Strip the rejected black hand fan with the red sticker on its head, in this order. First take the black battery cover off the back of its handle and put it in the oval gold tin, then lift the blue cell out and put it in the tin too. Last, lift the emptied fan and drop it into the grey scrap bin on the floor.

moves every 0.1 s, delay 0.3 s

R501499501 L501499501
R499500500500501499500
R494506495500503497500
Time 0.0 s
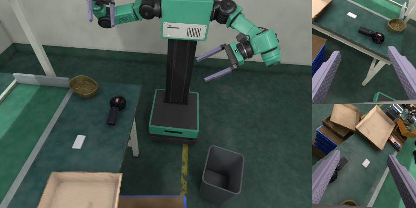C548 R450602453510551414417456464080e434634537 L547627410413548492474466590080e633632470

R486516486501507494500e503509498
R478528477503512490500e504515496
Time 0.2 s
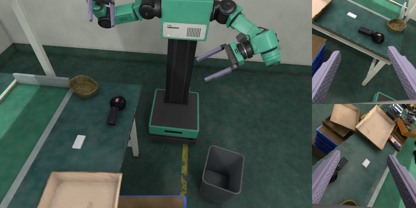C548 R449602452510551414417457465080e434634537 L548627410413548492474466590080e633632470

R473541469504515487500e506519494
R473556464504518485500e510525493
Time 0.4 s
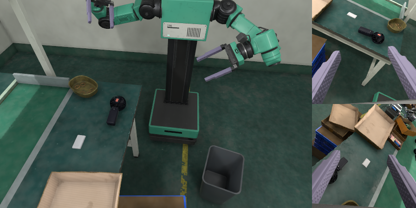C548 R447605450508551414414461468080e435636537 L548627410413548492473466590080e633632470

R476568461505519485500e513529491
R485576461506519486500e516531489
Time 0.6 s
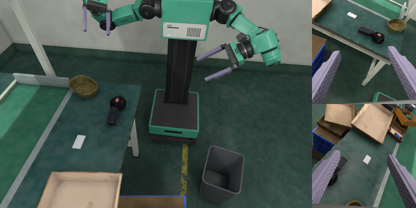C548 R439617441503554416406473480080e436640535 L547627410413548492473466590080e632632469

R497581462506517488500e519531486
R510580464505514491500e520529487
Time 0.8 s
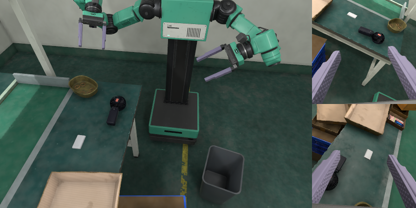C548 R435628434499556417402482489080e439646534 L547627410413548492473466590080e632632469

R522575467504511493500e521526487
R531564472502508496500e521523487
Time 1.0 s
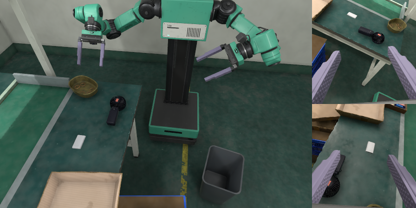C548 R434646426494561421400492501080e443653531 L547627410413548492473466590080e633632470

R534552477501504498500
R532538483500502498500
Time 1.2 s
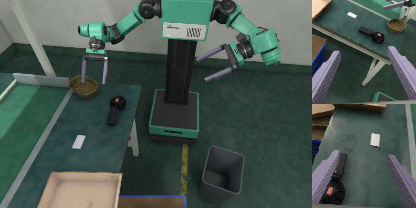C548 R438663418491564424400497509080e447658528 L547627410413548492473466590080e633632470

R524524489
R514512495
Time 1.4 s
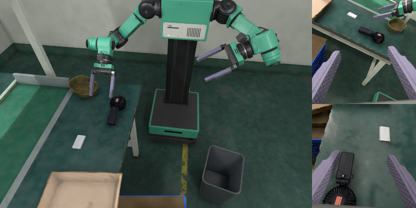C548 R445674413489565425401499513080e451662525 L548627410413548492473466590080e633632470

R506504499
hold
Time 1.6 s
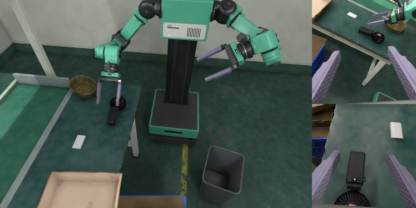C548 R451680410489565425401500514080e454665524 L548627410413548492473466590080e633632470

hold
hold
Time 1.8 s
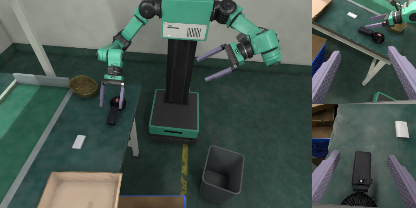C548 R452682409490565425401500514080e454665523 L548627410413548492473466590080e633632470

hold
hold
R500498502
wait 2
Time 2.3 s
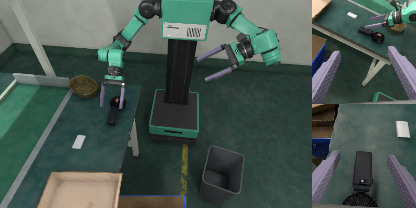C548 R452682409490565425401500514080e454665523 L548627410413548492473466590080e633632470

hold
R500505502500500500492
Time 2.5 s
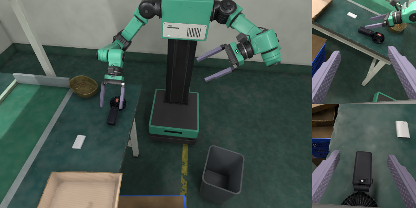C548 R452681409490565425401500514080e454665524 L548627410413548492474466590080e633632470

R500512503500500500477
R500517503
R500520503500501500474
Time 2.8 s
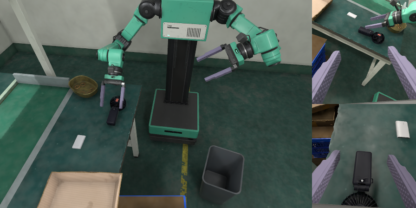C548 R452681409490565425401500514080e454665524 L548627410413548492474466590080e633632470

R500520503
R500517502
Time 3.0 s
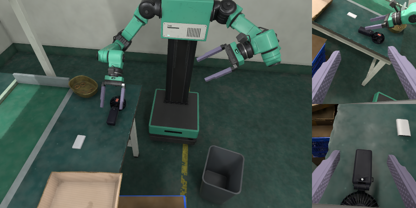C548 R452686410490565425401500514057e455666525 L548627410413548492474466590080e633632470

R500514502
R500511502
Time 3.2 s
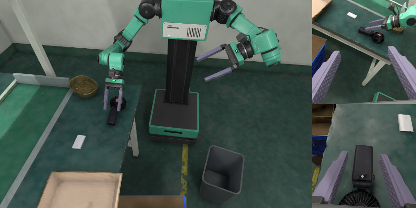C548 R452691410489565425401500515054e456667527 L548627410413548492474466590080e633632470

R500506502
R500501501500500500497
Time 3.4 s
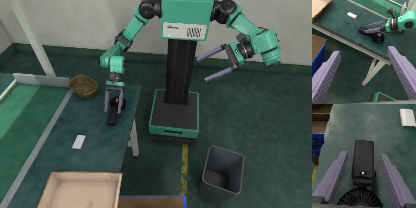C548 R452693411489565425401500515054e457667527 L548627410413548492473466590080e633632470

R500499501500500500497
hold
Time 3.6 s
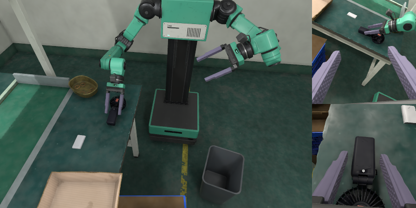C548 R452696411489565425401500515054e457668528 L548627410413548492473466590080e633632470

R501499501500500500460
R501499501500500500460
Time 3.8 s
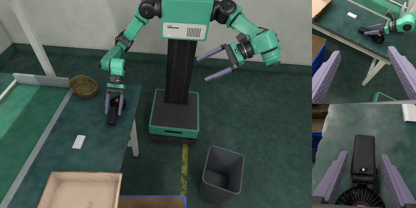C548 R452696411489565425401500515054e457668528 L548627410413548492473466590080e633632470

R500499501500500500490
R500499501499500500490
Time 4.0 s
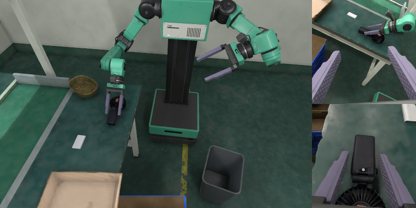C548 R452696411489565425401500515039e457668528 L548627410413548492473466590080e633632470

R500499501499500500490
hold
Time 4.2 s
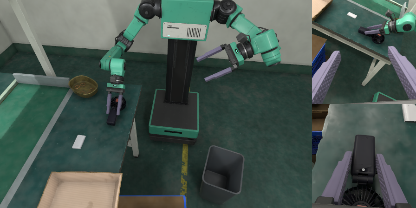C548 R452696411489565425401500514039e457668528 L548627410413548492473466590080e633632470

hold
hold
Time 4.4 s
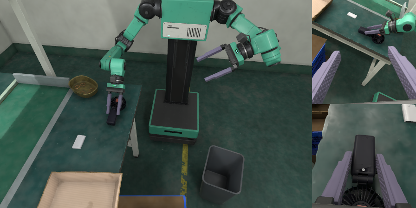C548 R452696411489565425401500514039e457668528 L548627410413548492473466590080e633632470

hold
R500492500
R500483500
R500470501
R501461503500499500500 L499500502
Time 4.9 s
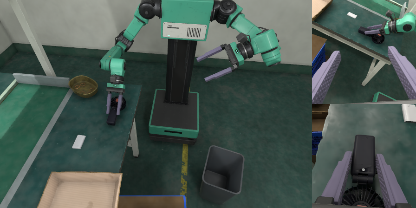C548 R452695411489565425401500514039e457667528 L548627410413548492473466590080e633632470

R504456510499495499500 L494502506499503501500
R506456517497490498500e490491510 L487506510498506501497
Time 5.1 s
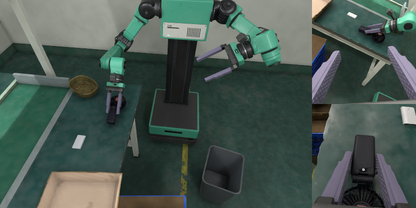C548 R452691411489565425401500515039e456666527 L547627410413548492473466590080e633632470

R509466524495486497500e495495521 L477511515497509501500
R511478528494484496500 L469516520497513502496
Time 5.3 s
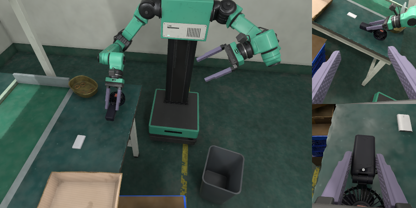C548 R452682411490564424401500513039e453664527 L547627411412548493474466590080e632633469

R511487530494483496500 L463519525496516503500
R511491530494483496500 L460521527496517503497
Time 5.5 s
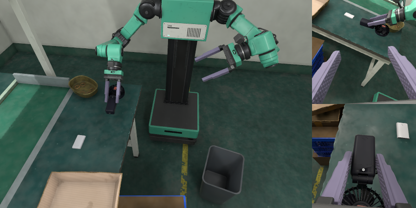C548 R454673416498562422400502504039e452663531 L543629413412547497479467592077e630634468

R512494531494483496500 L460522527495518503500
R511495531494483496500 L460523527495518503500
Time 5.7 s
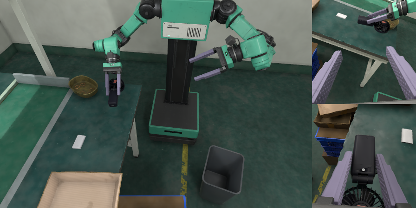C548 R456669422509559420400505492039e452663538 L536633417411545505490469595075e626638467

R511494532493483496500 L460522527495517503500
R511495532493483496500 L460521527495517503495
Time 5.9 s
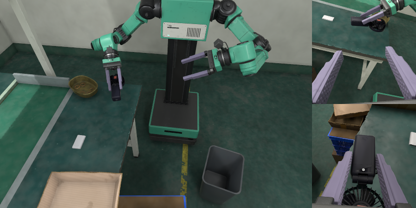C548 R459668430524554419403508476039e455663544 L525639424412544518507474596072e621641465

R512495532494483496500 L461521527495518503500
R512495532494483496500 L461522526496518503500
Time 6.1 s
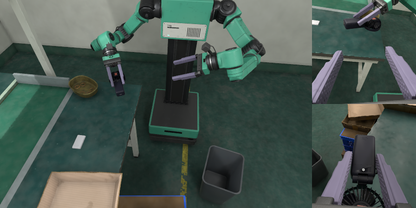C548 R461667435533551420406509467039e459664549 L518643429413543526517476596072e614644463

R511495533494483496500 L461522526496517503500
R511495533494483496500 L462522526495516503496
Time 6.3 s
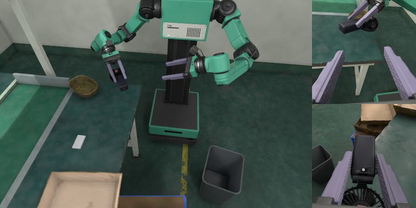C548 R463666442544545422411509455039e461665552 L509648435417542536530480593067e606645461

R510495530494485496500 L466520524495515503500
R509495526495487497500 L471517521496513502500
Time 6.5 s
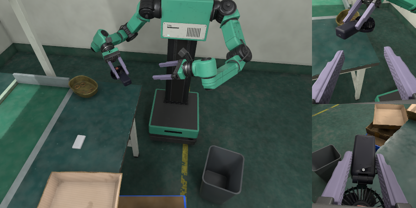C548 R466664450557540428419509442039e464665554 L498654441423541548546484587067e597646460

R507497519497490498500 L479512515497510502500
R505498513498493499500 L487508510498506501500
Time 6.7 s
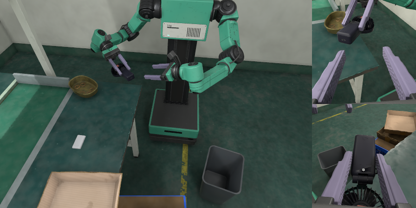C548 R468663457566535433427509433039e465665555 L490659447428541556557489581063e587646460

R503498507 L494504505498503500500
hold
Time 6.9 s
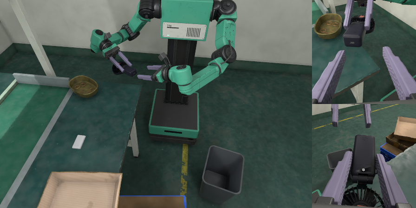C548 R469663460570533437431508428039e465665556 L486661450432541560563490577063e580645460

R502499501
hold
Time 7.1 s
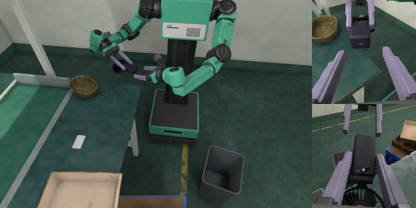C548 R470662463573531439434508425039e465665556 L483663451434542563566492575063e578644461

hold
hold
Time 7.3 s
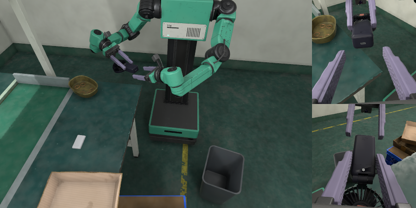C548 R470662463573531439434508425039e465665556 L483663451434542563566492575063e578644461

L502498501
hold
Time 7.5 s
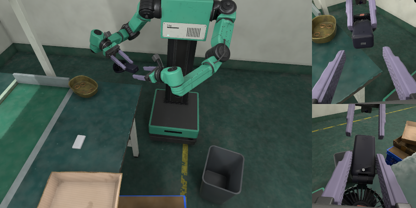C548 R470663463573531439434508425039e465665556 L483663451434542562566492575063e578644461

R502499501
hold
hold
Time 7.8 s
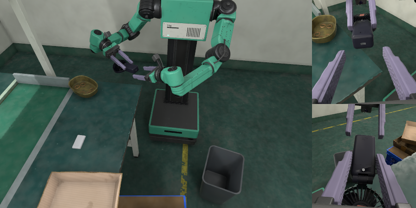C548 R470663463573531439434508425039e465665556 L484663451434542562566492575063e578644461

hold
L496502507500500501500
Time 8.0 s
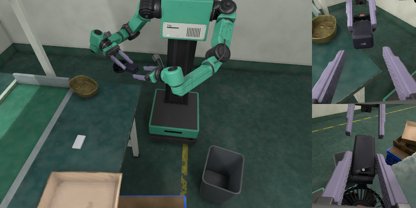C548 R470663463573531439434508425039e465665556 L484663451434542562566492575063e578644461

L490505512501500501497
L483507518
L479509522500500501495
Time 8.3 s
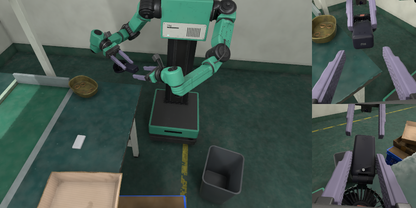C548 R470663463573531439434508425039e465665556 L483663452434542562566492575063e578645461

L477509524
L478508522
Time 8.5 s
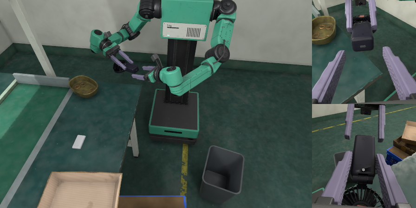C548 R470663463573531439434508425039e465665556 L480664454434541563566492575060e576646462

R501499500 L482507518
L488504513
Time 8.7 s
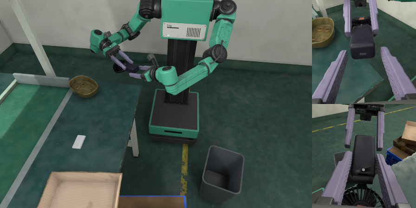C548 R470663463573531439434508425039e465665556 L475667459434541563566493575056e573647464

L495502507
L499500503
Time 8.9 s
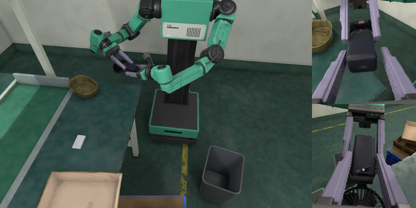C548 R470663463573531439434508425039e465665556 L470669464434541563566493574056e570648465

hold
L501499500500500500460
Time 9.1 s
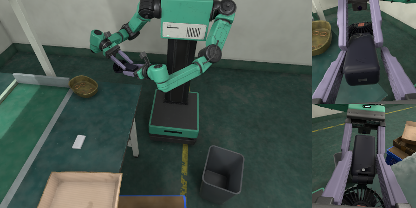C548 R470663463573531439434508425039e465665556 L468669466434541563566493575056e569648466

L502499500500500500460
L502499501500500500460
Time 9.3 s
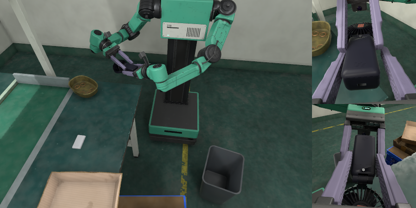C548 R470663462573531439434508425039e465665556 L468670466434541563566493575056e569648466

L502499502500500500460
hold
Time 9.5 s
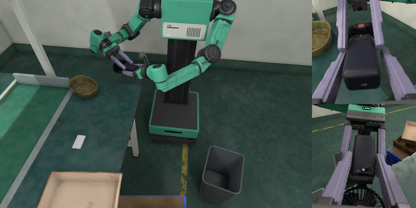C548 R470663463573531440435508425039e465665556 L468670466434541563566493575040e569648466

hold
hold
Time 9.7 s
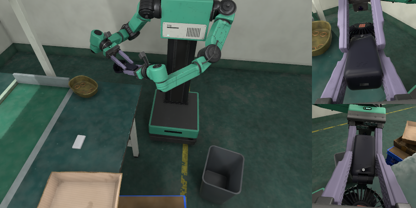C548 R470663463573531440435508425039e465665556 L468670466433541562566492575040e569648466

hold
R500499500500500500510
R500499500500500500507
hold
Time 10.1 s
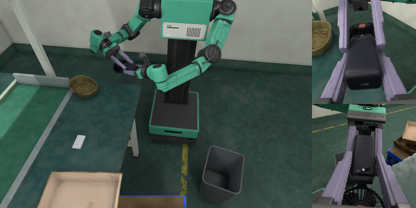C548 R470663463573531440435508425039e465665556 L468670466433541562566492575040e569648466

hold
R502497501
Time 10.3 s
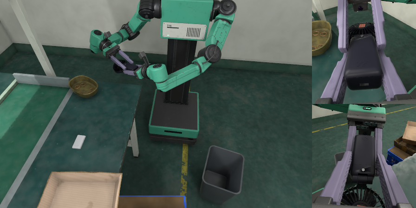C548 R470663463574531440435508425049e465665556 L468670466434541562566492575040e570648466

R502493502
R501492502500500500495
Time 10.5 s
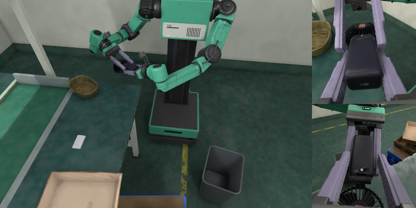C548 R470663462573531440435508425046e465665556 L468670466434541563566492575040e570648466

R501495501
R501498500500500500495
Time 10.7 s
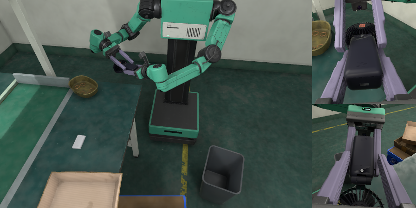C548 R470661463573531440435508425046e465665556 L468670466434541563566492575040e570648466

hold
R501499501499500500495
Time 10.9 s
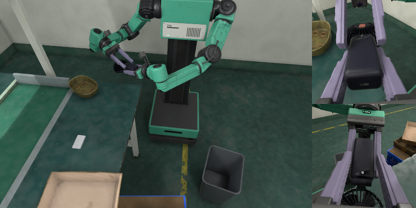C548 R470660463574531440435508425037e464665556 L468670466434541562566492575040e570648466

hold
R501497501
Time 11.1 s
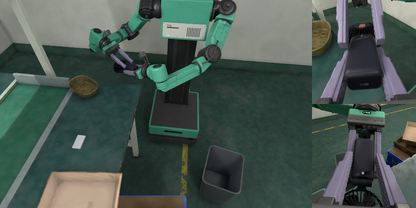C548 R470660463574531440435508425037e464665556 L468670466434541563566492575040e569648466

R500494501500500501505
R499491501
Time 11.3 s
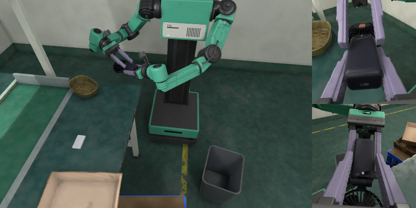C548 R470660463574531440435508425037e464665556 L468670466433541562566493575040e570648466

R499490501
R499488502
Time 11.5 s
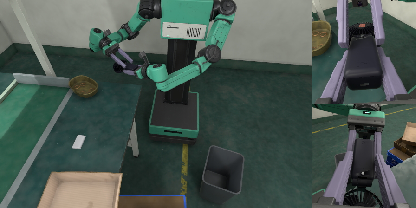C548 R470659463573531440435508425037e464664556 L468670466434541563566493575040e570648466

R498484503
R497482503
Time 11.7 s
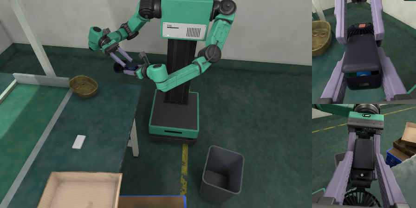C548 R469657463573531440435508425037e463664555 L468670466434541563566492575040e570648466

R497483503
R499488502
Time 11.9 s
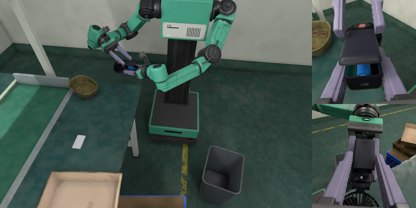C548 R469653463573531440435508425037e462663555 L468670466434541563566492575040e569648466

R500494501
hold
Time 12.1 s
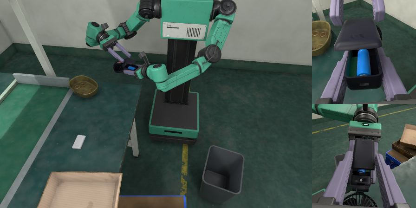C548 R468650464573531440435508425037e460663554 L468670466434541563566492575040e569648466

R501499501
hold
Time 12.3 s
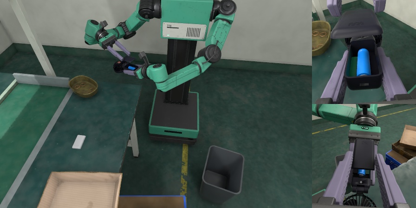C548 R468649464573531440435508425037e459662554 L468670466434541563566492575040e570648466

R497500501500501500500
R490502501501502501500
R480504500503503503500
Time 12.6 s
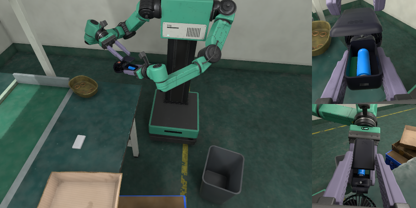C548 R468649464573531440435508425037e459662554 L468670466434541563566492575040e570648466

R470507499504505505500
R461510499505506507500
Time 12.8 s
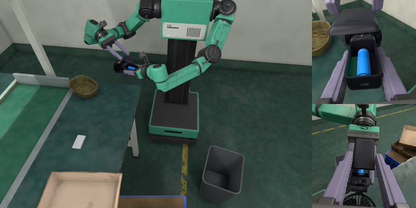C548 R466650464572532439434508426037e459662554 L468670466434541563566492575040e570648466

R454513500506507508500
R451516499506508508500
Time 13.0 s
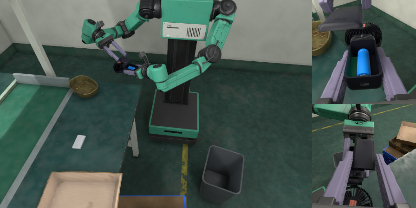C548 R457652463568537437430508429037e456660554 L468670466434541563566492575040e570648466

R451519499506508508500
R452522500506508508500
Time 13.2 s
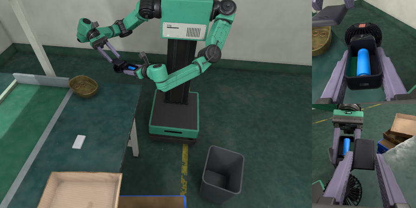C548 R449654463564542436427507432037e453657553 L468670466434541563566493575040e570648466

R454525500506508508500
R456529499506507508500
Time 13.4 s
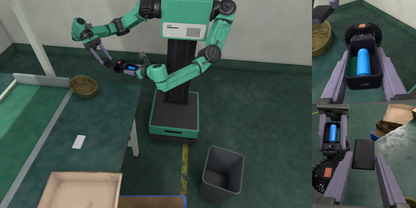C548 R435660463557550435423506437037e450655551 L468670466434541563566493575040e570648466

R458532499506507508500
R462532500505507507500
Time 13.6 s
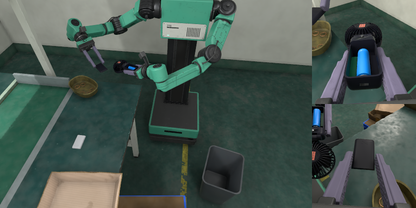C548 R428664463552554434420505440037e447652550 L468670466434541563566492575040e570648466

R468530501504506506500
R476524501503504505500
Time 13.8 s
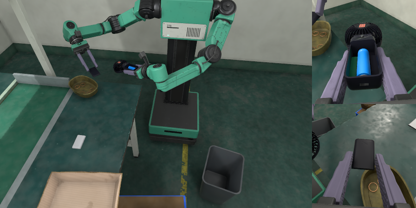C548 R418671462547559434417503444037e444650548 L468670466434541562566493575040e570648466

R484516500502503504500
R491509500502502503500
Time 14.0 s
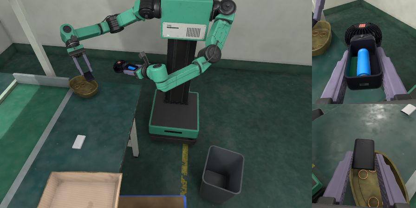C548 R411678463542563434415502448037e443649546 L468670466434541563566492575040e570648466

hold
R500500501
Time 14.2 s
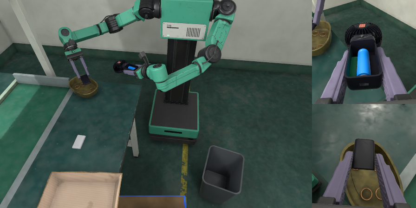C548 R407682462538565435414500450037e442648545 L468670466434541563566492575040e570648466

hold
hold
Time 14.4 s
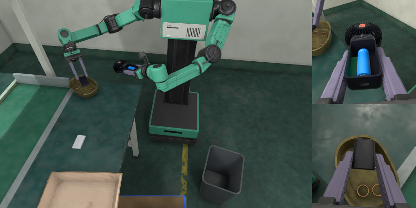C548 R406683462537566435413500450037e442648544 L468670466434541563566492575040e570648466

hold
hold
R502498501
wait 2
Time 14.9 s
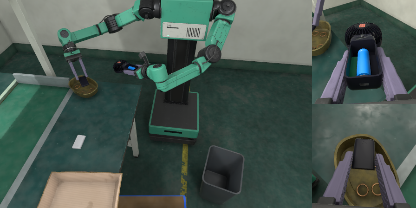C548 R406683462537566435413500450037e442648544 L468670466434541563566492575040e570648466

hold
R501504501500500500490
R502510501
R502515501
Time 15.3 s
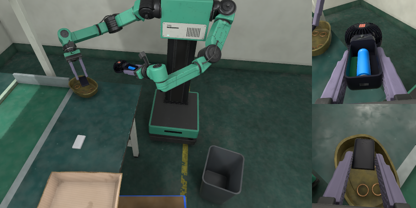C548 R406683462537566435413500450037e442648544 L468670466434541563566492575040e570648466

R501518501
R501520501
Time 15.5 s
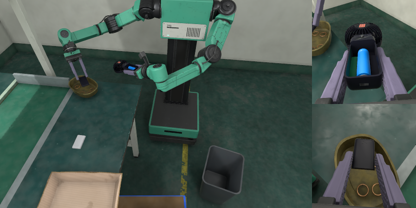C548 R406684462537566435413500450037e442648544 L468670466434541563566492575040e570648466

R501519501
R501515501
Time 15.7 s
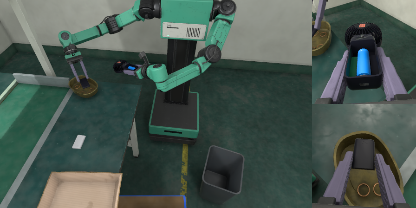C548 R406689462538566435413500450037e443649544 L468670466434541563566492575040e570648466

R501511501500500500510
R501506501500500500508
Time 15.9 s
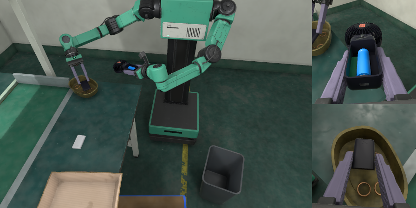C548 R406693463538566435413500450037e443651543 L468670466434541563566492575040e570648466

hold
hold
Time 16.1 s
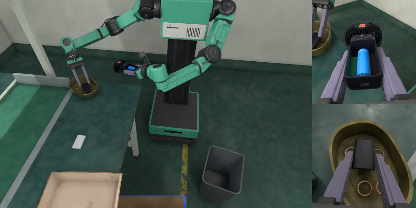C548 R406696462538566435413500450037e443651542 L468670466434541563566492575040e570648466

hold
hold
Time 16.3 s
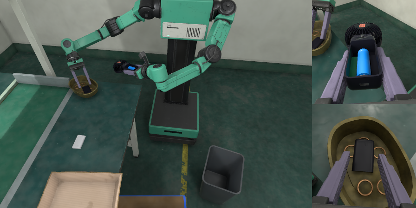C548 R406697462538566435413500450045e443651542 L468670466434541563566492575040e570648466

R501490500
R501481500
R502469501
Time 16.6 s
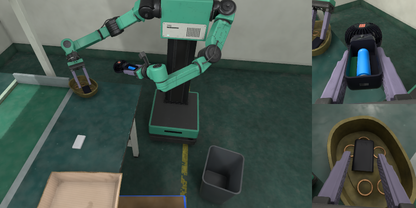C548 R406697463538566435413500450045e443651542 L468670466434541563566492575040e570648466

R504460501500500500496e497493506
R511454501501499501500e497492507
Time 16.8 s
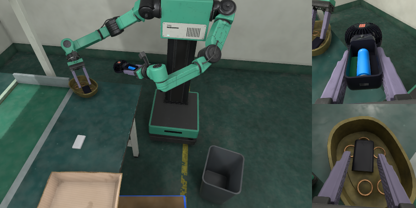C548 R406694462538566435413500450045e443650543 L468670466434541563566492575040e570648466

R519452502503497502487e497490508
R530456502505495503500
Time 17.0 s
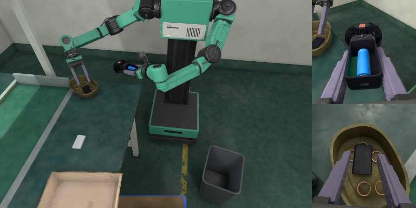C548 R406688462537566435413500450045e442649544 L468670466434541563566492575040e570648466

R538461502507494504491
R542465502508493504500
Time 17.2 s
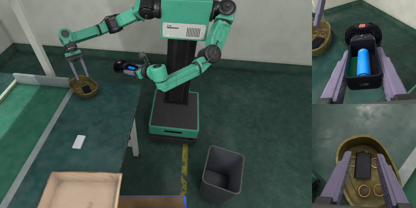C548 R409678462537567436414500450032e442647547 L468670466434541563566492575040e570648466

R545468502508492504494
R548472502509491504500
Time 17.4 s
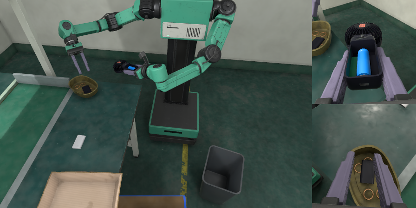C548 R416669463537571441416500446023e442645549 L468670466434541563566492575040e570648466

R550477502509491504496
R551481502509491504500
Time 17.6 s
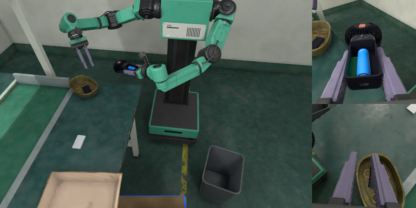C548 R425662463537576447418500442017e441643549 L468670466434541563566492575040e570648466

R553485503510491505497
R554487503510491505500
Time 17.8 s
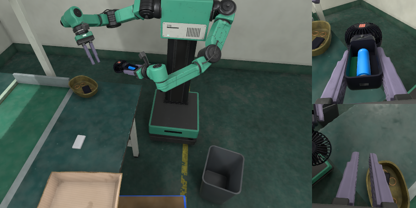C548 R435656463537581455422501438013e439640548 L468670466434541563566492575040e570648466

R553490502510491505500
R547499498510493505500
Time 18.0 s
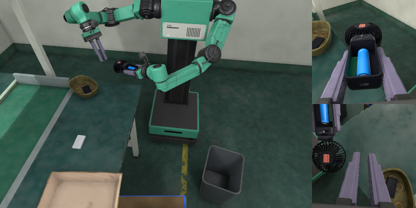C548 R448652464536587465427503432009e437637546 L468670466434541563566492575040e570648466

R539508495508495505500
R526512495506497504500
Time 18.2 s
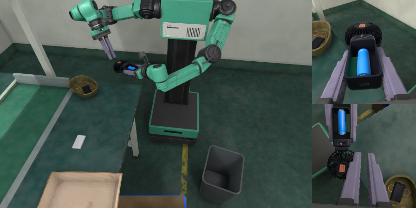C548 R460650464534590474431505428009e435632542 L468670466434541563566492575040e570648466

R515511496503498502503
R507506497501499501503
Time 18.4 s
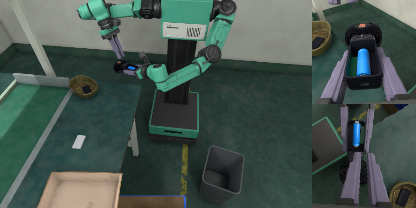C548 R466651463531593480433507426009e432625537 L468670466434541563566492575040e570648466

R503501499500500500503
R501499501500500500496
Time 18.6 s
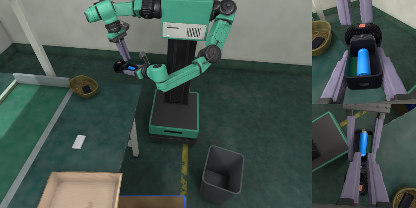C548 R471654462528595485434508425009e432622535 L468670466434541563566492575040e570648466

hold
hold
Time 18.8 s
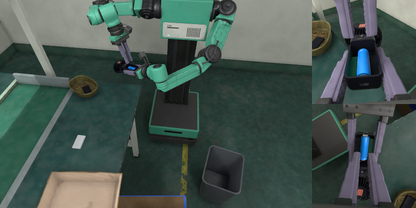C548 R472655461528595485434508425012e432621534 L468670466434541563566492575040e570648466

hold
R506503497501500501500
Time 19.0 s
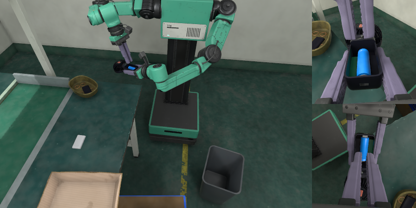C548 R472655461528595485435508425007e432621534 L468670466434541563566492575040e570648466

R510506495502500503500
R511508494503500504500
R510509495502500503500
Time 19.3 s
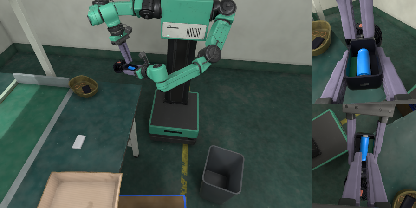C548 R472655461528595485434508425007e432620533 L468670466434541563566492575040e570648466

R508509497501500502500
R505509499500500500504
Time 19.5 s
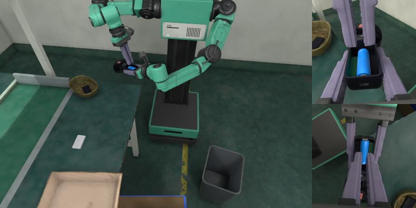C548 R474657459525596488434508425007e431616530 L468670466434541563566492575040e570648466

R503507500
R502504501500500500507
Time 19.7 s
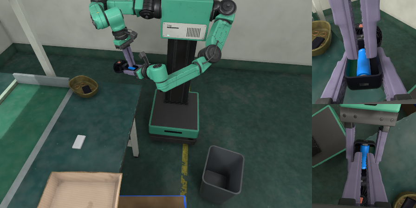C548 R476659458523597489434508425007e431614528 L468670466434541563566492575040e570648466

R502504500
R503505500
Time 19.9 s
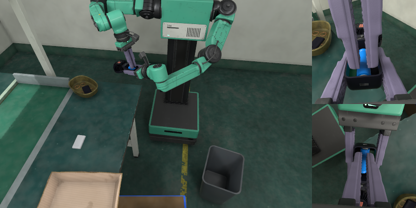C548 R477661458524597490434508425007e431614528 L468670466434541563566492575040e570648466

R503506501
R503507501
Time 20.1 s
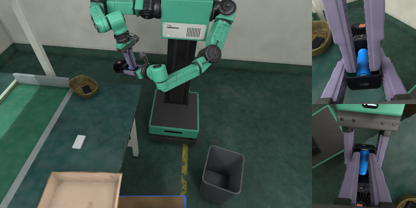C548 R477662458523597490434508425013e431614528 L468670466433541563566493575040e570649466

hold
hold
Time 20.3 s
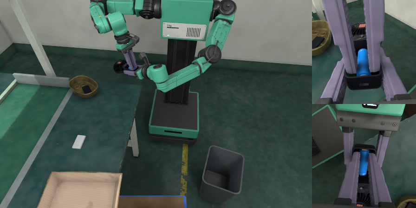C548 R477663457523597489434508425013e431614528 L468671466433541563566492575040e570649466

hold
R502504501498500498506
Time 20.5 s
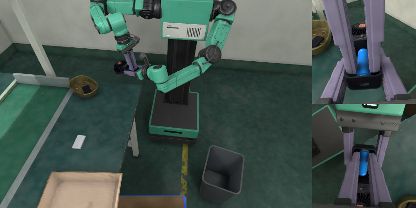C548 R477663457523597489434508425013e431614528 L468671466433540563566492575040e570649466

R502504501497500496500
R502504501495501494500
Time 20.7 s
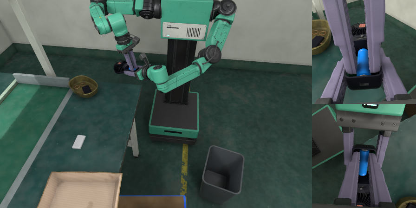C548 R477663457524597489434508425013e431614528 L468671466433540563566492575040e570649466

R503505501492501492500
R503505501491501490500
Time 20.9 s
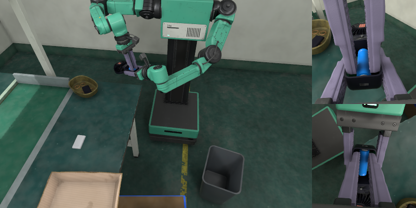C548 R477663457526596487434508425014e431616530 L468671466434541563566492575040e570649466

R503505501490501488500e508530525
R503505501490501487500e510528528
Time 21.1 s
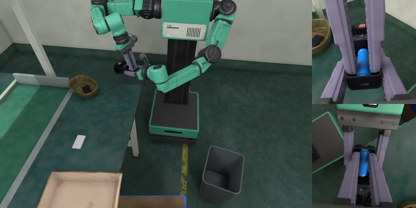C548 R477664457533592480434507425014e432621534 L468671466434542563566492575040e570648466

R503505501489501488500
R503504501489502488500
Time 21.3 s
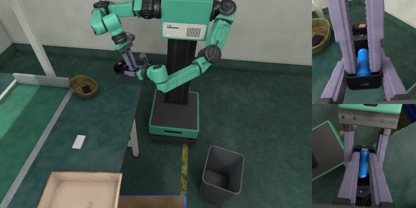C548 R477664457538589475434507425015e433628539 L468671466434542563566492575040e570648466

R503504501490502488500
R503504501491501488500
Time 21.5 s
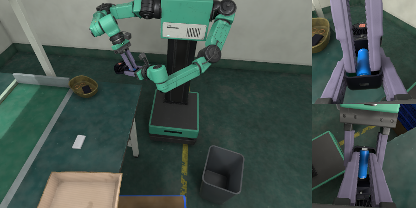C548 R477664457546583468435507425015e436633545 L468672466434542563566492575040e569648466

R503505500492501490500
R503505500494501492500
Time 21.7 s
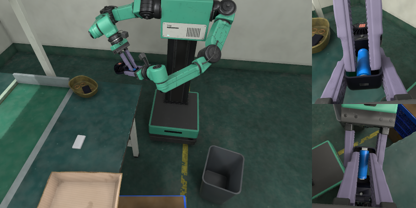C548 R477664458552576461434507425015e439639549 L468671466435542563566492575040e569648466

R502504501496501495500
hold
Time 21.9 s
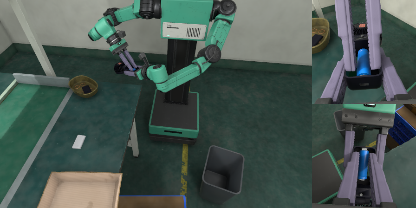C548 R477664457558568456434507425016e442643553 L468671466434542563566492575040e569648466

R503504501500500499500
hold
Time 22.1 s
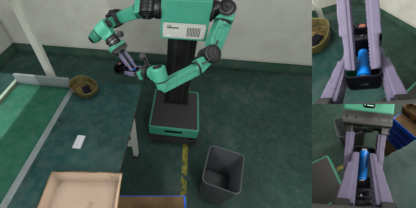C548 R477664457560566454434507425015e444645554 L468671466434542563566492575040e569648466

hold
R501499501500500499492
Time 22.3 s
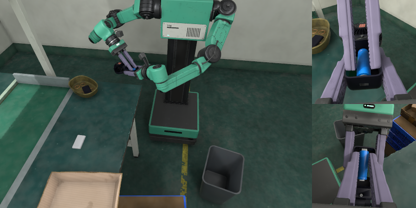C548 R477663457560565454434507425015e444645554 L468671466434542563566492575040e569648466

R500493502500500499492
R499488502500500500492
R499486502
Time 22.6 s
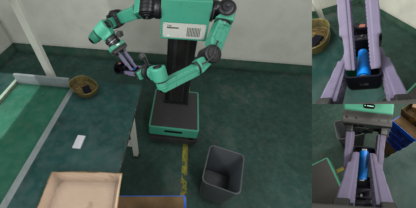C548 R477663457560565454434507425015e444645554 L468671466434541563566492575040e569648466

R500487502501501502500
R500488502502501504500
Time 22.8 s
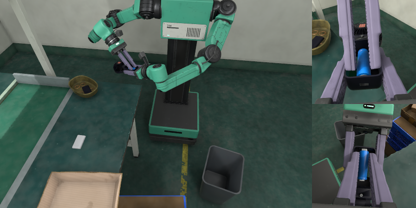C548 R476661458560566454434507425015e444645554 L467669467434541563566492575040e569648466

R499489502503501509500
R499490501503502513500
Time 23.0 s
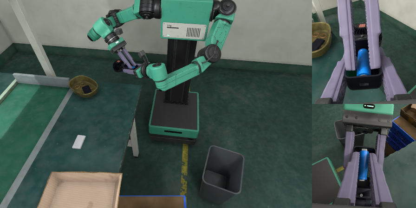C548 R476660458558567454434506425015e443644553 L467667467434540563566493574040e569648466

R499490501503502515500
R499489502503502516500
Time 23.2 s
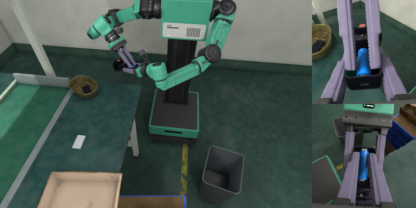C548 R476659458556570455433506426015e441642552 L467667467433540563566493575040e569648466

R499489502502502516500
R498482503502502514500
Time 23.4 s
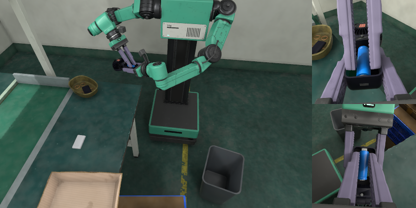C548 R476659458547577457432501427015e439638549 L467667467433540563566494575040e570648466

R497483503502501510500
R499491504502500507500
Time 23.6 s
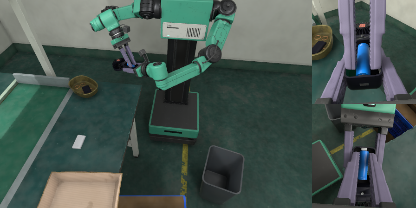C548 R476658458537583459431495428015e437634546 L467667466433540562566494575040e570648466

R500498501501500504500
R501502500
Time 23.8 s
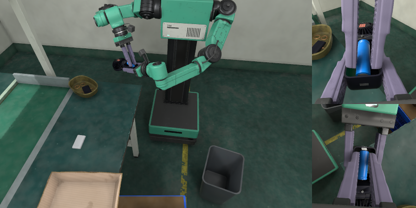C548 R475655458528587460431489429015e435631544 L468669466434541562566493575040e570648466

hold
hold
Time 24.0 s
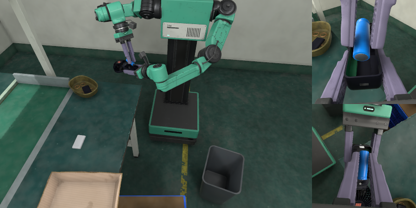C548 R475654459525589461431487429015e434630542 L468669466433541563566493575040e569648466

R500492502
R496484503
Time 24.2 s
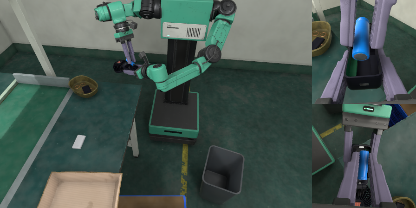C548 R475655458524589461431487429015e434630542 L468670466434541563566492575040e570648466

R487479504499501499500
R478482504498502497500
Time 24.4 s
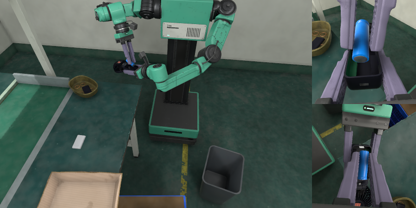C548 R475654459524589461431487429015e434630542 L468670466434541563566492575040e570648466

R466492504497504495500e507513515
R456502504496505494500
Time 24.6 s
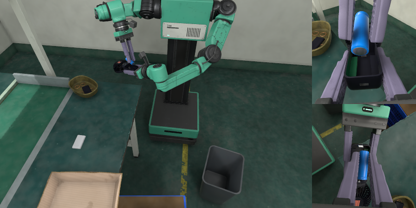C548 R473651459524589461431487429015e434630542 L468670466434541563566492575040e570648466

R451507504496505494500
R451509503495505494500
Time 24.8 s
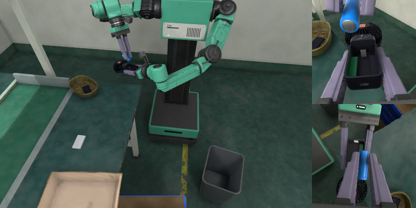C548 R468647460526587458429488430015e436633545 L468670466434541563566492575040e570648466

R452512503496506494500
R454515503496506495500
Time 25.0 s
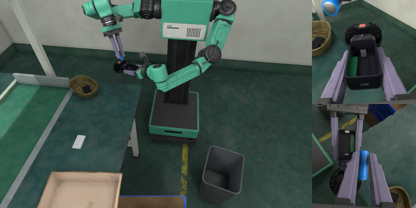C548 R454649461530583454425490434015e438637549 L468670466434541563566492575040e570648466

R455520503496505495500
R457524503496505495500
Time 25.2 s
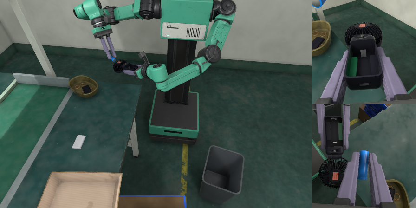C548 R444651461533580450422492437015e440640551 L468670466434541563566493575040e570648466

R459528503496505495500
R461531502496505495500
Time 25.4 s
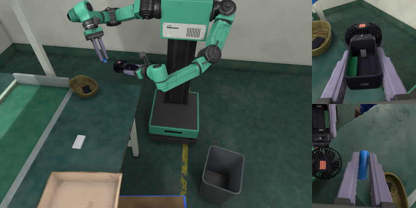C548 R436654462534578447420493440015e442642552 L468670466434541563566493575040e570648466

R464534502496505496500
R466535502497504497500
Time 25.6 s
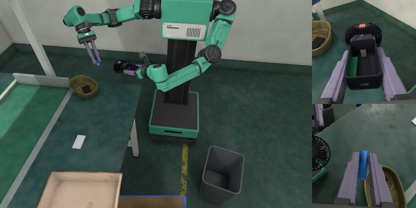C548 R425662462536574443418496443015e442644551 L468670466434541563566493575040e570648466

R470532502497504497500
R475527502498504498500
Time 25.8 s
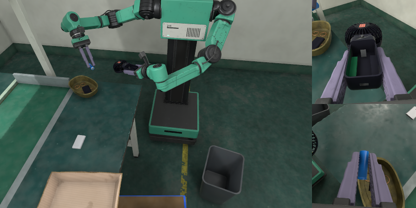C548 R417669463537570439416498446015e442645550 L468670466434541562566493575040e570648466

R482520502498503499500
R488513501499502499500
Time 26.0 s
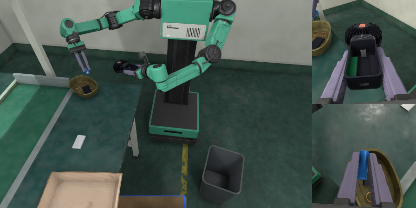C548 R410676463538568437415499448015e442645548 L468670466434541562566493575040e570648466

R494506501
hold
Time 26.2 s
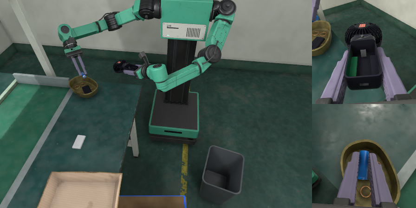C548 R406680463538566435414500449015e441646546 L468670466434541563566492575040e570648466

hold
hold
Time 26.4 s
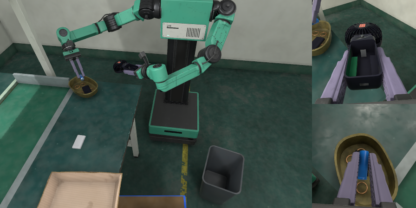C548 R404683463538565435413500450015e440646544 L468670466434541563566492575040e570648466

R502505501
R502513501
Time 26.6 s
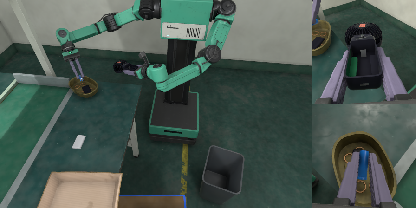C548 R404683463537566435413500451015e441646544 L468670466434541563566492575040e570648466

R501519500
R501520500
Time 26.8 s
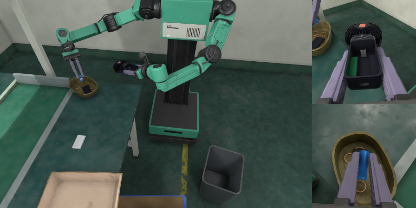C548 R404684463537566435413500451015e441646544 L468670466434541563566492575040e570648466

R501518501
R501514501500500501510
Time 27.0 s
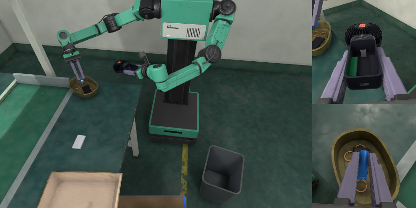C548 R404689463538566435413500450015e441647543 L468670466434541563566492575040e570648466

R501507501500500501509
R501501501500500500500
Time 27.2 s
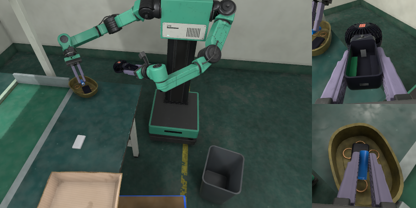C548 R404692463538566435413500450015e441648543 L468670466434541563566492575040e570648466

hold
hold
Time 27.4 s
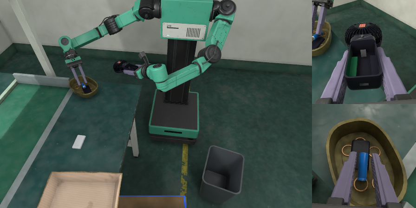C548 R404695463537566435413500450025e442649542 L468670466434541563566492575040e570648466

R502499501
hold
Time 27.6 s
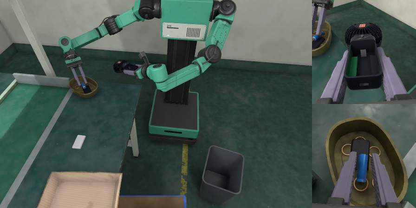C548 R404695463538566435413500450024e442649542 L468670466434541563566492575040e570648466

hold
hold
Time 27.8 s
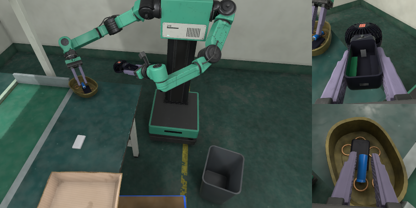C548 R404695463538566435413500450024e442649542 L468670466434541563566492575040e570648466

R501492501 L507499496500497500500
R501484501 L514499489500494499500
R501473501 L523499481500490499500
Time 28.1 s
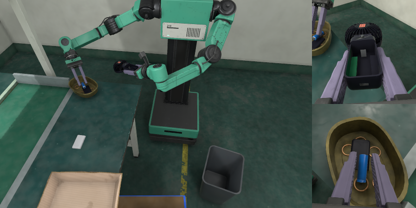C548 R404695463538566435413500450024e442649542 L468670466433541562566492575040e570648466

R502465501 L529498475500487499500
R503458500 L535499470500484498500
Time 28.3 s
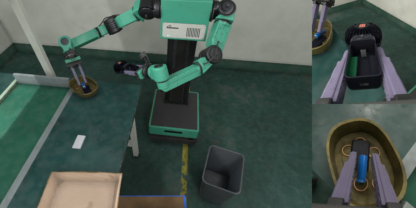C548 R404692463538566435413500450024e441648543 L470670464431542559562492578040e574650465

R503453499500501499500 L538499467500483498500
R503450497500503499500 L540499465501482498500
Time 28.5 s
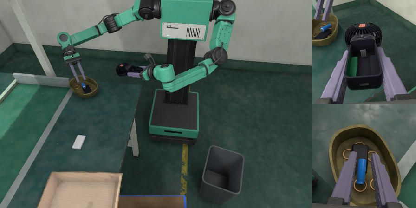C548 R404682463537566435413500450024e441646544 L478670457425543550551492585040e582652464

R504450496500504499500 L540500465500482498500
R505451495500504498500 L540500465500482498500
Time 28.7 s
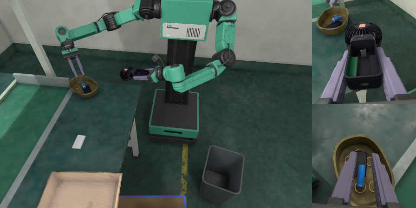C548 R404672463537566434412501452024e440643545 L486670449419544539539491592040e593653464

R505450495499505498500 L540499465500482498500
R505451495499505498500 L540500465500482497500
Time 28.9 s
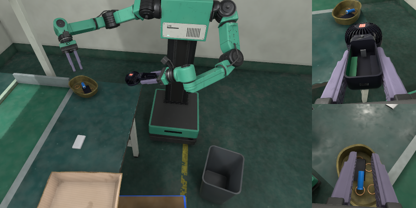C548 R405664462535566433411501454024e439641546 L493670443416546530529490595040e602654465

R505453495500504498500 L541501465500481498500
R504457495500504498500 L542503467500481498500
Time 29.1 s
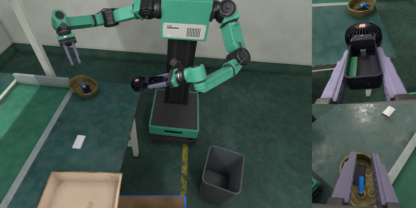C548 R405653461534565432410502457024e437638545 L501670435414547518515490598040e610653467

R504464496500504498500 L543507469500482498500
R503473497 L545512471500482497500
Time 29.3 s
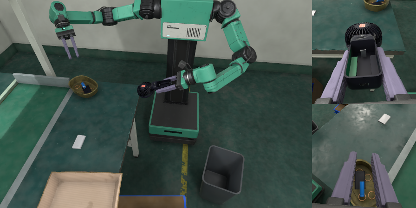C548 R406643459533565431408504460024e436635544 L510670427413549506501490599040e617652469

R502482499499501499500 L546518475499482497500
R501491500499501500500 L546524480499482498500
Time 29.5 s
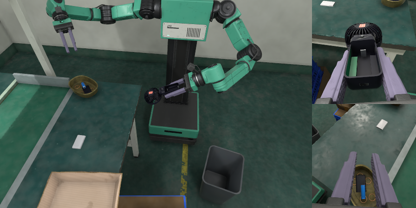C548 R407635458531564430407505463024e435632542 L519672420414550494487490599040e624651472

R501497501 L546529485500483498500
L544532490500484498500
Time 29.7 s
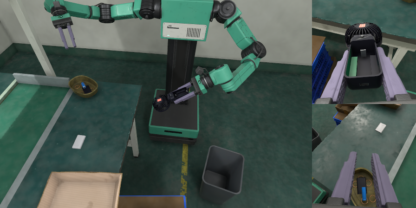C548 R407632458531564430407506464024e434631541 L529676414417552482473491596040e630649477

L542536493500486498500
L541538496500487498500
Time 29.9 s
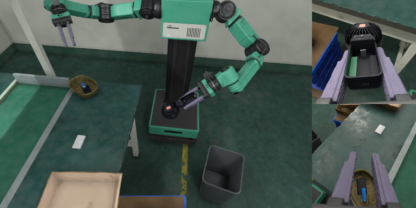C548 R407631458531564429407506465024e434631541 L539682411420553471461491592040e635649482

L541538497500486498500
L542538497499486498500
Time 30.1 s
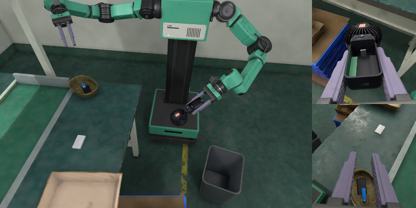C548 R407631458531564429407505465024e434631541 L548690409425554463451492587040e638649487

L542539497499487498500
L541539497500487498500
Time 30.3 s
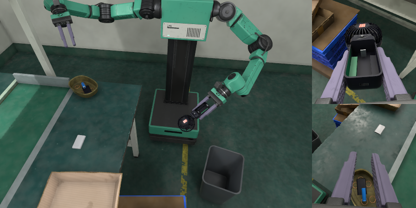C548 R407631458531564429407506464024e434631541 L557698408430556456443492581040e641649492

L541538497500486498500
L541538497499486498500
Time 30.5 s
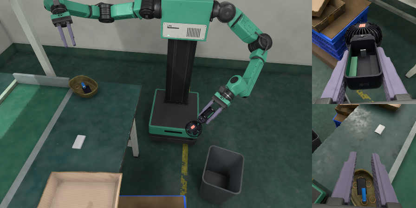C548 R407631458531564429407506464024e434631541 L568709407437557447433494574040e642651496

L541539498499486498500
L542539498500486498500
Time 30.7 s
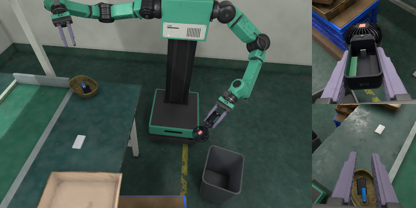C548 R407631458531564429407506465024e434631541 L577717406443557441426495567040e641654500

L542538497500486498500
L541538497499486499500
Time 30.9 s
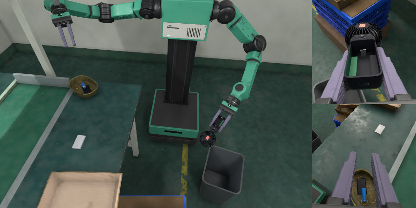C548 R407631458531564429407505465024e434631541 L584724406448558437421496561040e638659505

L541538498499486498500
L537535499500488498500
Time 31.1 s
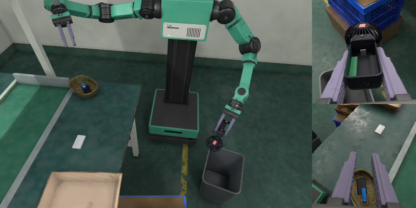C548 R407631458531564429407505465024e434631541 L593732405456559432415497553040e634664509

L532530498500489499500
L522522499500492499500
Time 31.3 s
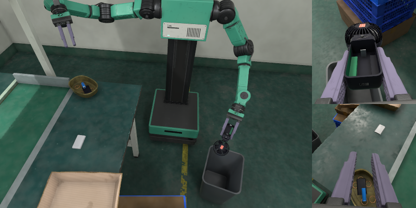C548 R407631458531564429407505465024e434631541 L602740405464559428410498544040e627670511

L514514499500495499500
L506506499500497500500
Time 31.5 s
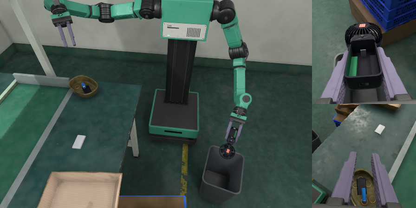C548 R407631458531564429407505465024e434631541 L611749405471559425406499535040e621673510

L501501499
hold
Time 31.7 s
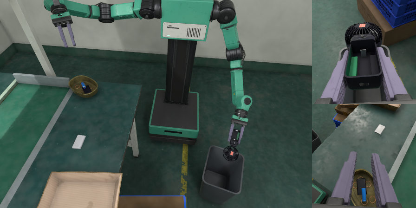C548 R407631458531564429407505465024e434631541 L613751405474560424406500533040e618674508

L500498500499500500500
hold
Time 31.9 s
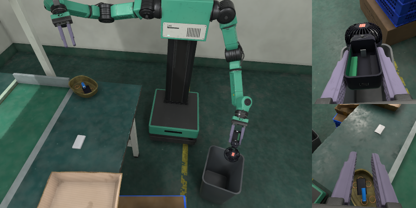C548 R407631458531564429407505465024e434631541 L613752404475560424405500532040e617674508

hold
hold
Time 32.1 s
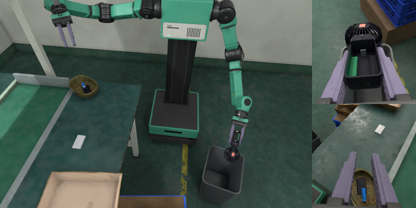C548 R407631458531564429407505465024e434631541 L613751404475559424405500532040e617674508

hold
L500500500
L499500500
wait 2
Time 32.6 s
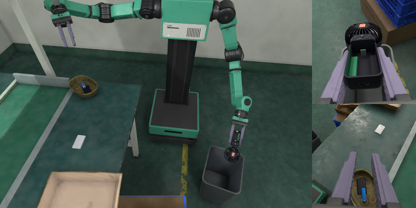C548 R407631458531564429407505465024e434631541 L613751404475559424405500532040e617675508

hold
hold
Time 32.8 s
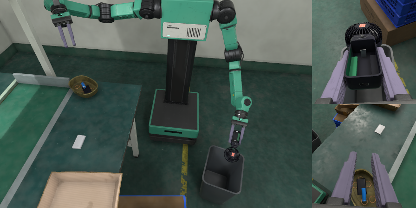C548 R407631458531564429407505465024e434631541 L613751404475559423405500532040e617675508

R501502501 L501502501
R501508501e500508500 L501509501e500509499
R501516501e500516500 L500516500e501517500
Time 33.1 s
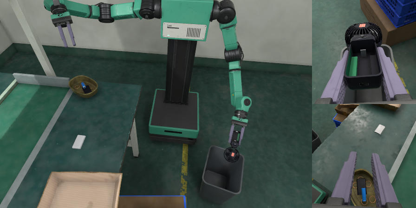C548 R407631458531564429407505465024e434631541 L613752404475559424405500532040e617675508

R501521501e500521500 L500521500e499522499
R501524501e501522501 L501523500e496522497
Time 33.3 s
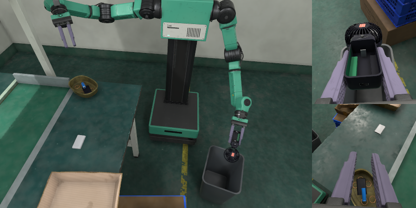C548 R407633458531564429407505465024e434632542 L613753404475559424405500532040e616676507

R501523501e501522501 L501524501e496522497
R501521501e500521500 L500521501e499521499
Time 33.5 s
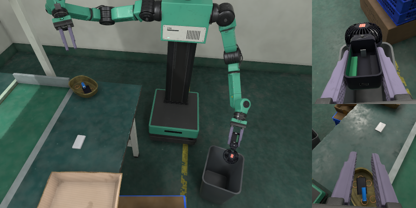C548 R407639458531564429407505465024e434637542 L613760404475559424405500532040e616681507

R501519501e500520499 L500519501e500520500
R501517501e500519499 L501518501e501519500
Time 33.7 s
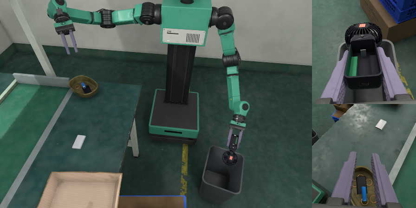C548 R407645458531564429407506465024e435642542 L613765404475559423405500532040e615685507

R501517501e500518499 L501518500e501519500
R501518501e500519500 L501518500e501520500
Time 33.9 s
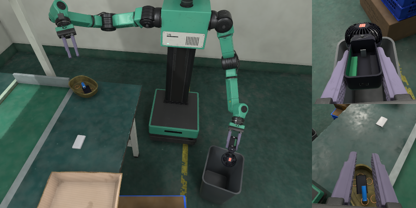C548 R407648458531564429407506465024e435646542 L613768404475559423405500532040e615690507

R501519501e500520500 L500519500e500521500
R501518501e500520499 L500519501e500521501
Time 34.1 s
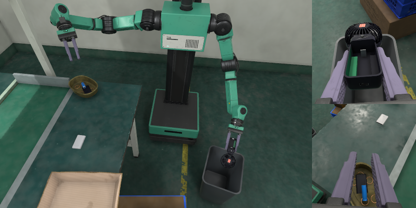C548 R407653458531564429407506465024e435650542 L613773404475559424405500532040e615694507

R501519501e500520499 L500520501e500521500
R501518501e500519500 L501519501e501520500
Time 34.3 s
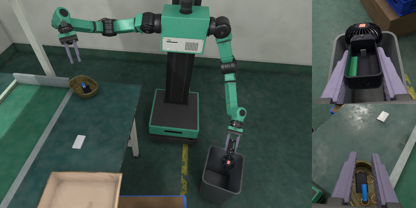C548 R407656458531564429407505465024e435655542 L613777404475559424405500532040e615698507

R501515501e499517499 L501515500e504519503
R501508501e499512498 L500508500e505514504
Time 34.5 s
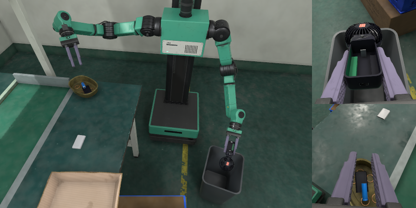C548 R407661458531564429407505465024e435659542 L613781404475559424405500532040e615703507

L500502501
hold
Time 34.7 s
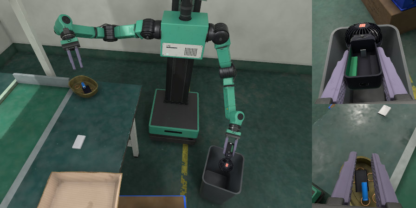C548 R407665458531564429407505464024e434663542 L613785404475559424405500531040e616707507

hold
hold
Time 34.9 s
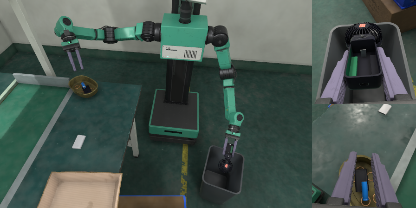C548 R407665458531564429407505465024e434665542 L613785404475559424405500532040e617708508

L500500500500500500530
hold
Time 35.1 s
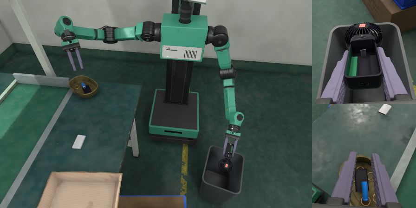C548 R407665458531564429407505465024e434664542 L613785404475559424405500532040e617708508

hold
hold
hold
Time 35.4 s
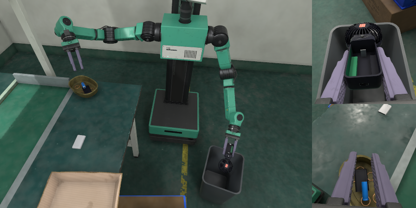C548 R407665458531564429407505465024e434665542 L613786404475559424405500532045e617708508

hold
L501499501
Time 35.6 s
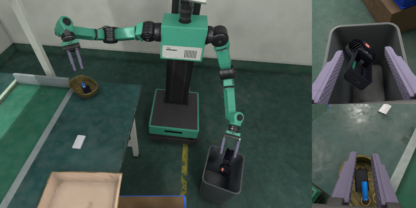C548 R407665458531564429407505465024e434665542 L613785404475559424405500532070e617708508

L502494503
L503487506
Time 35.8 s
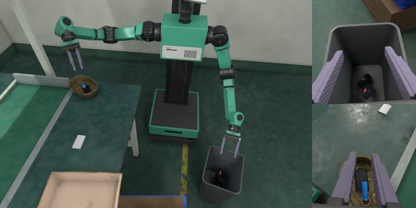C548 R407665458531564429407505465024e434665542 L613785404475559424405500532070e617708508

L504478511
L505471514
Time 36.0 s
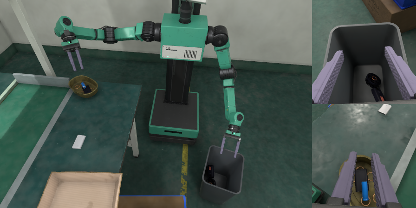C548 R407665458531564429407506465024e434665542 L613784405475559424405500532070e618708509

L504468515
L504469515
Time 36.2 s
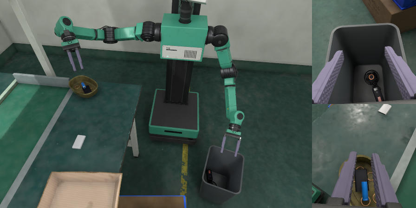C548 R407665458531564429407505465024e434665542 L614782406475559424405500531070e622706513

L503475512
L502483508
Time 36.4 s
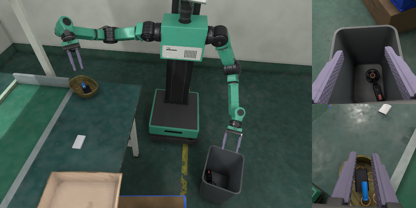C548 R407665458531564429407505465024e434665542 L615775409475560424405500531070e629701518

L501491504
hold
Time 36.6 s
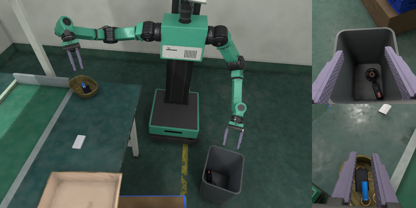C548 R407665458531564429407505465024e434665542 L616769412475560424405500531070e635697522

L501499500
hold
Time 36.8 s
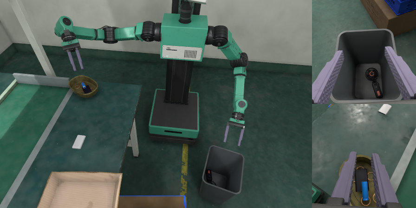C548 R407665458531564429407505465024e434665542 L616766414475559424405500532070e636695523

hold
hold
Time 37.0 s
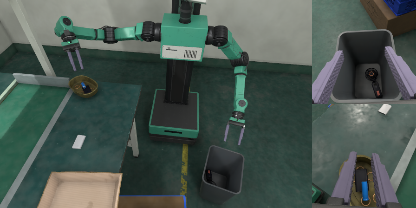C548 R407665458531564429407505465024e434665542 L616765414475559424405500532070e636695523

hold
hold
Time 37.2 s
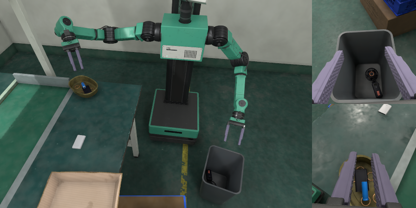C548 R407665458531564429407505465024e434665542 L616765414475559424405500532070e636695523

hold
hold
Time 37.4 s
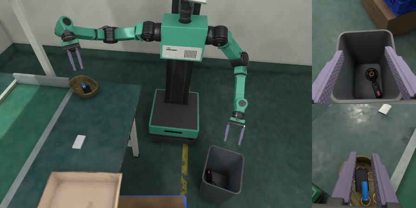C548 R407665458531564429407505465024e434665542 L616765414475559424405500532070e636695523

hold
hold
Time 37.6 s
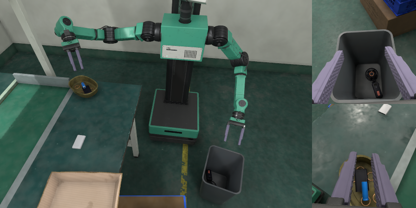C548 R407665458531564429407505465024e434665542 L616765414475559424405500532070e636695523

hold
hold
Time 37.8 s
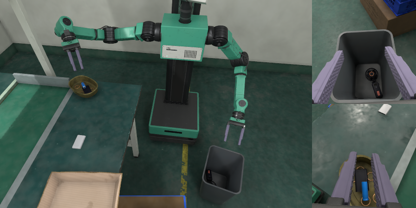C548 R407665458531564429407505465024e434665542 L616765414475559424405500532070e636695523

done
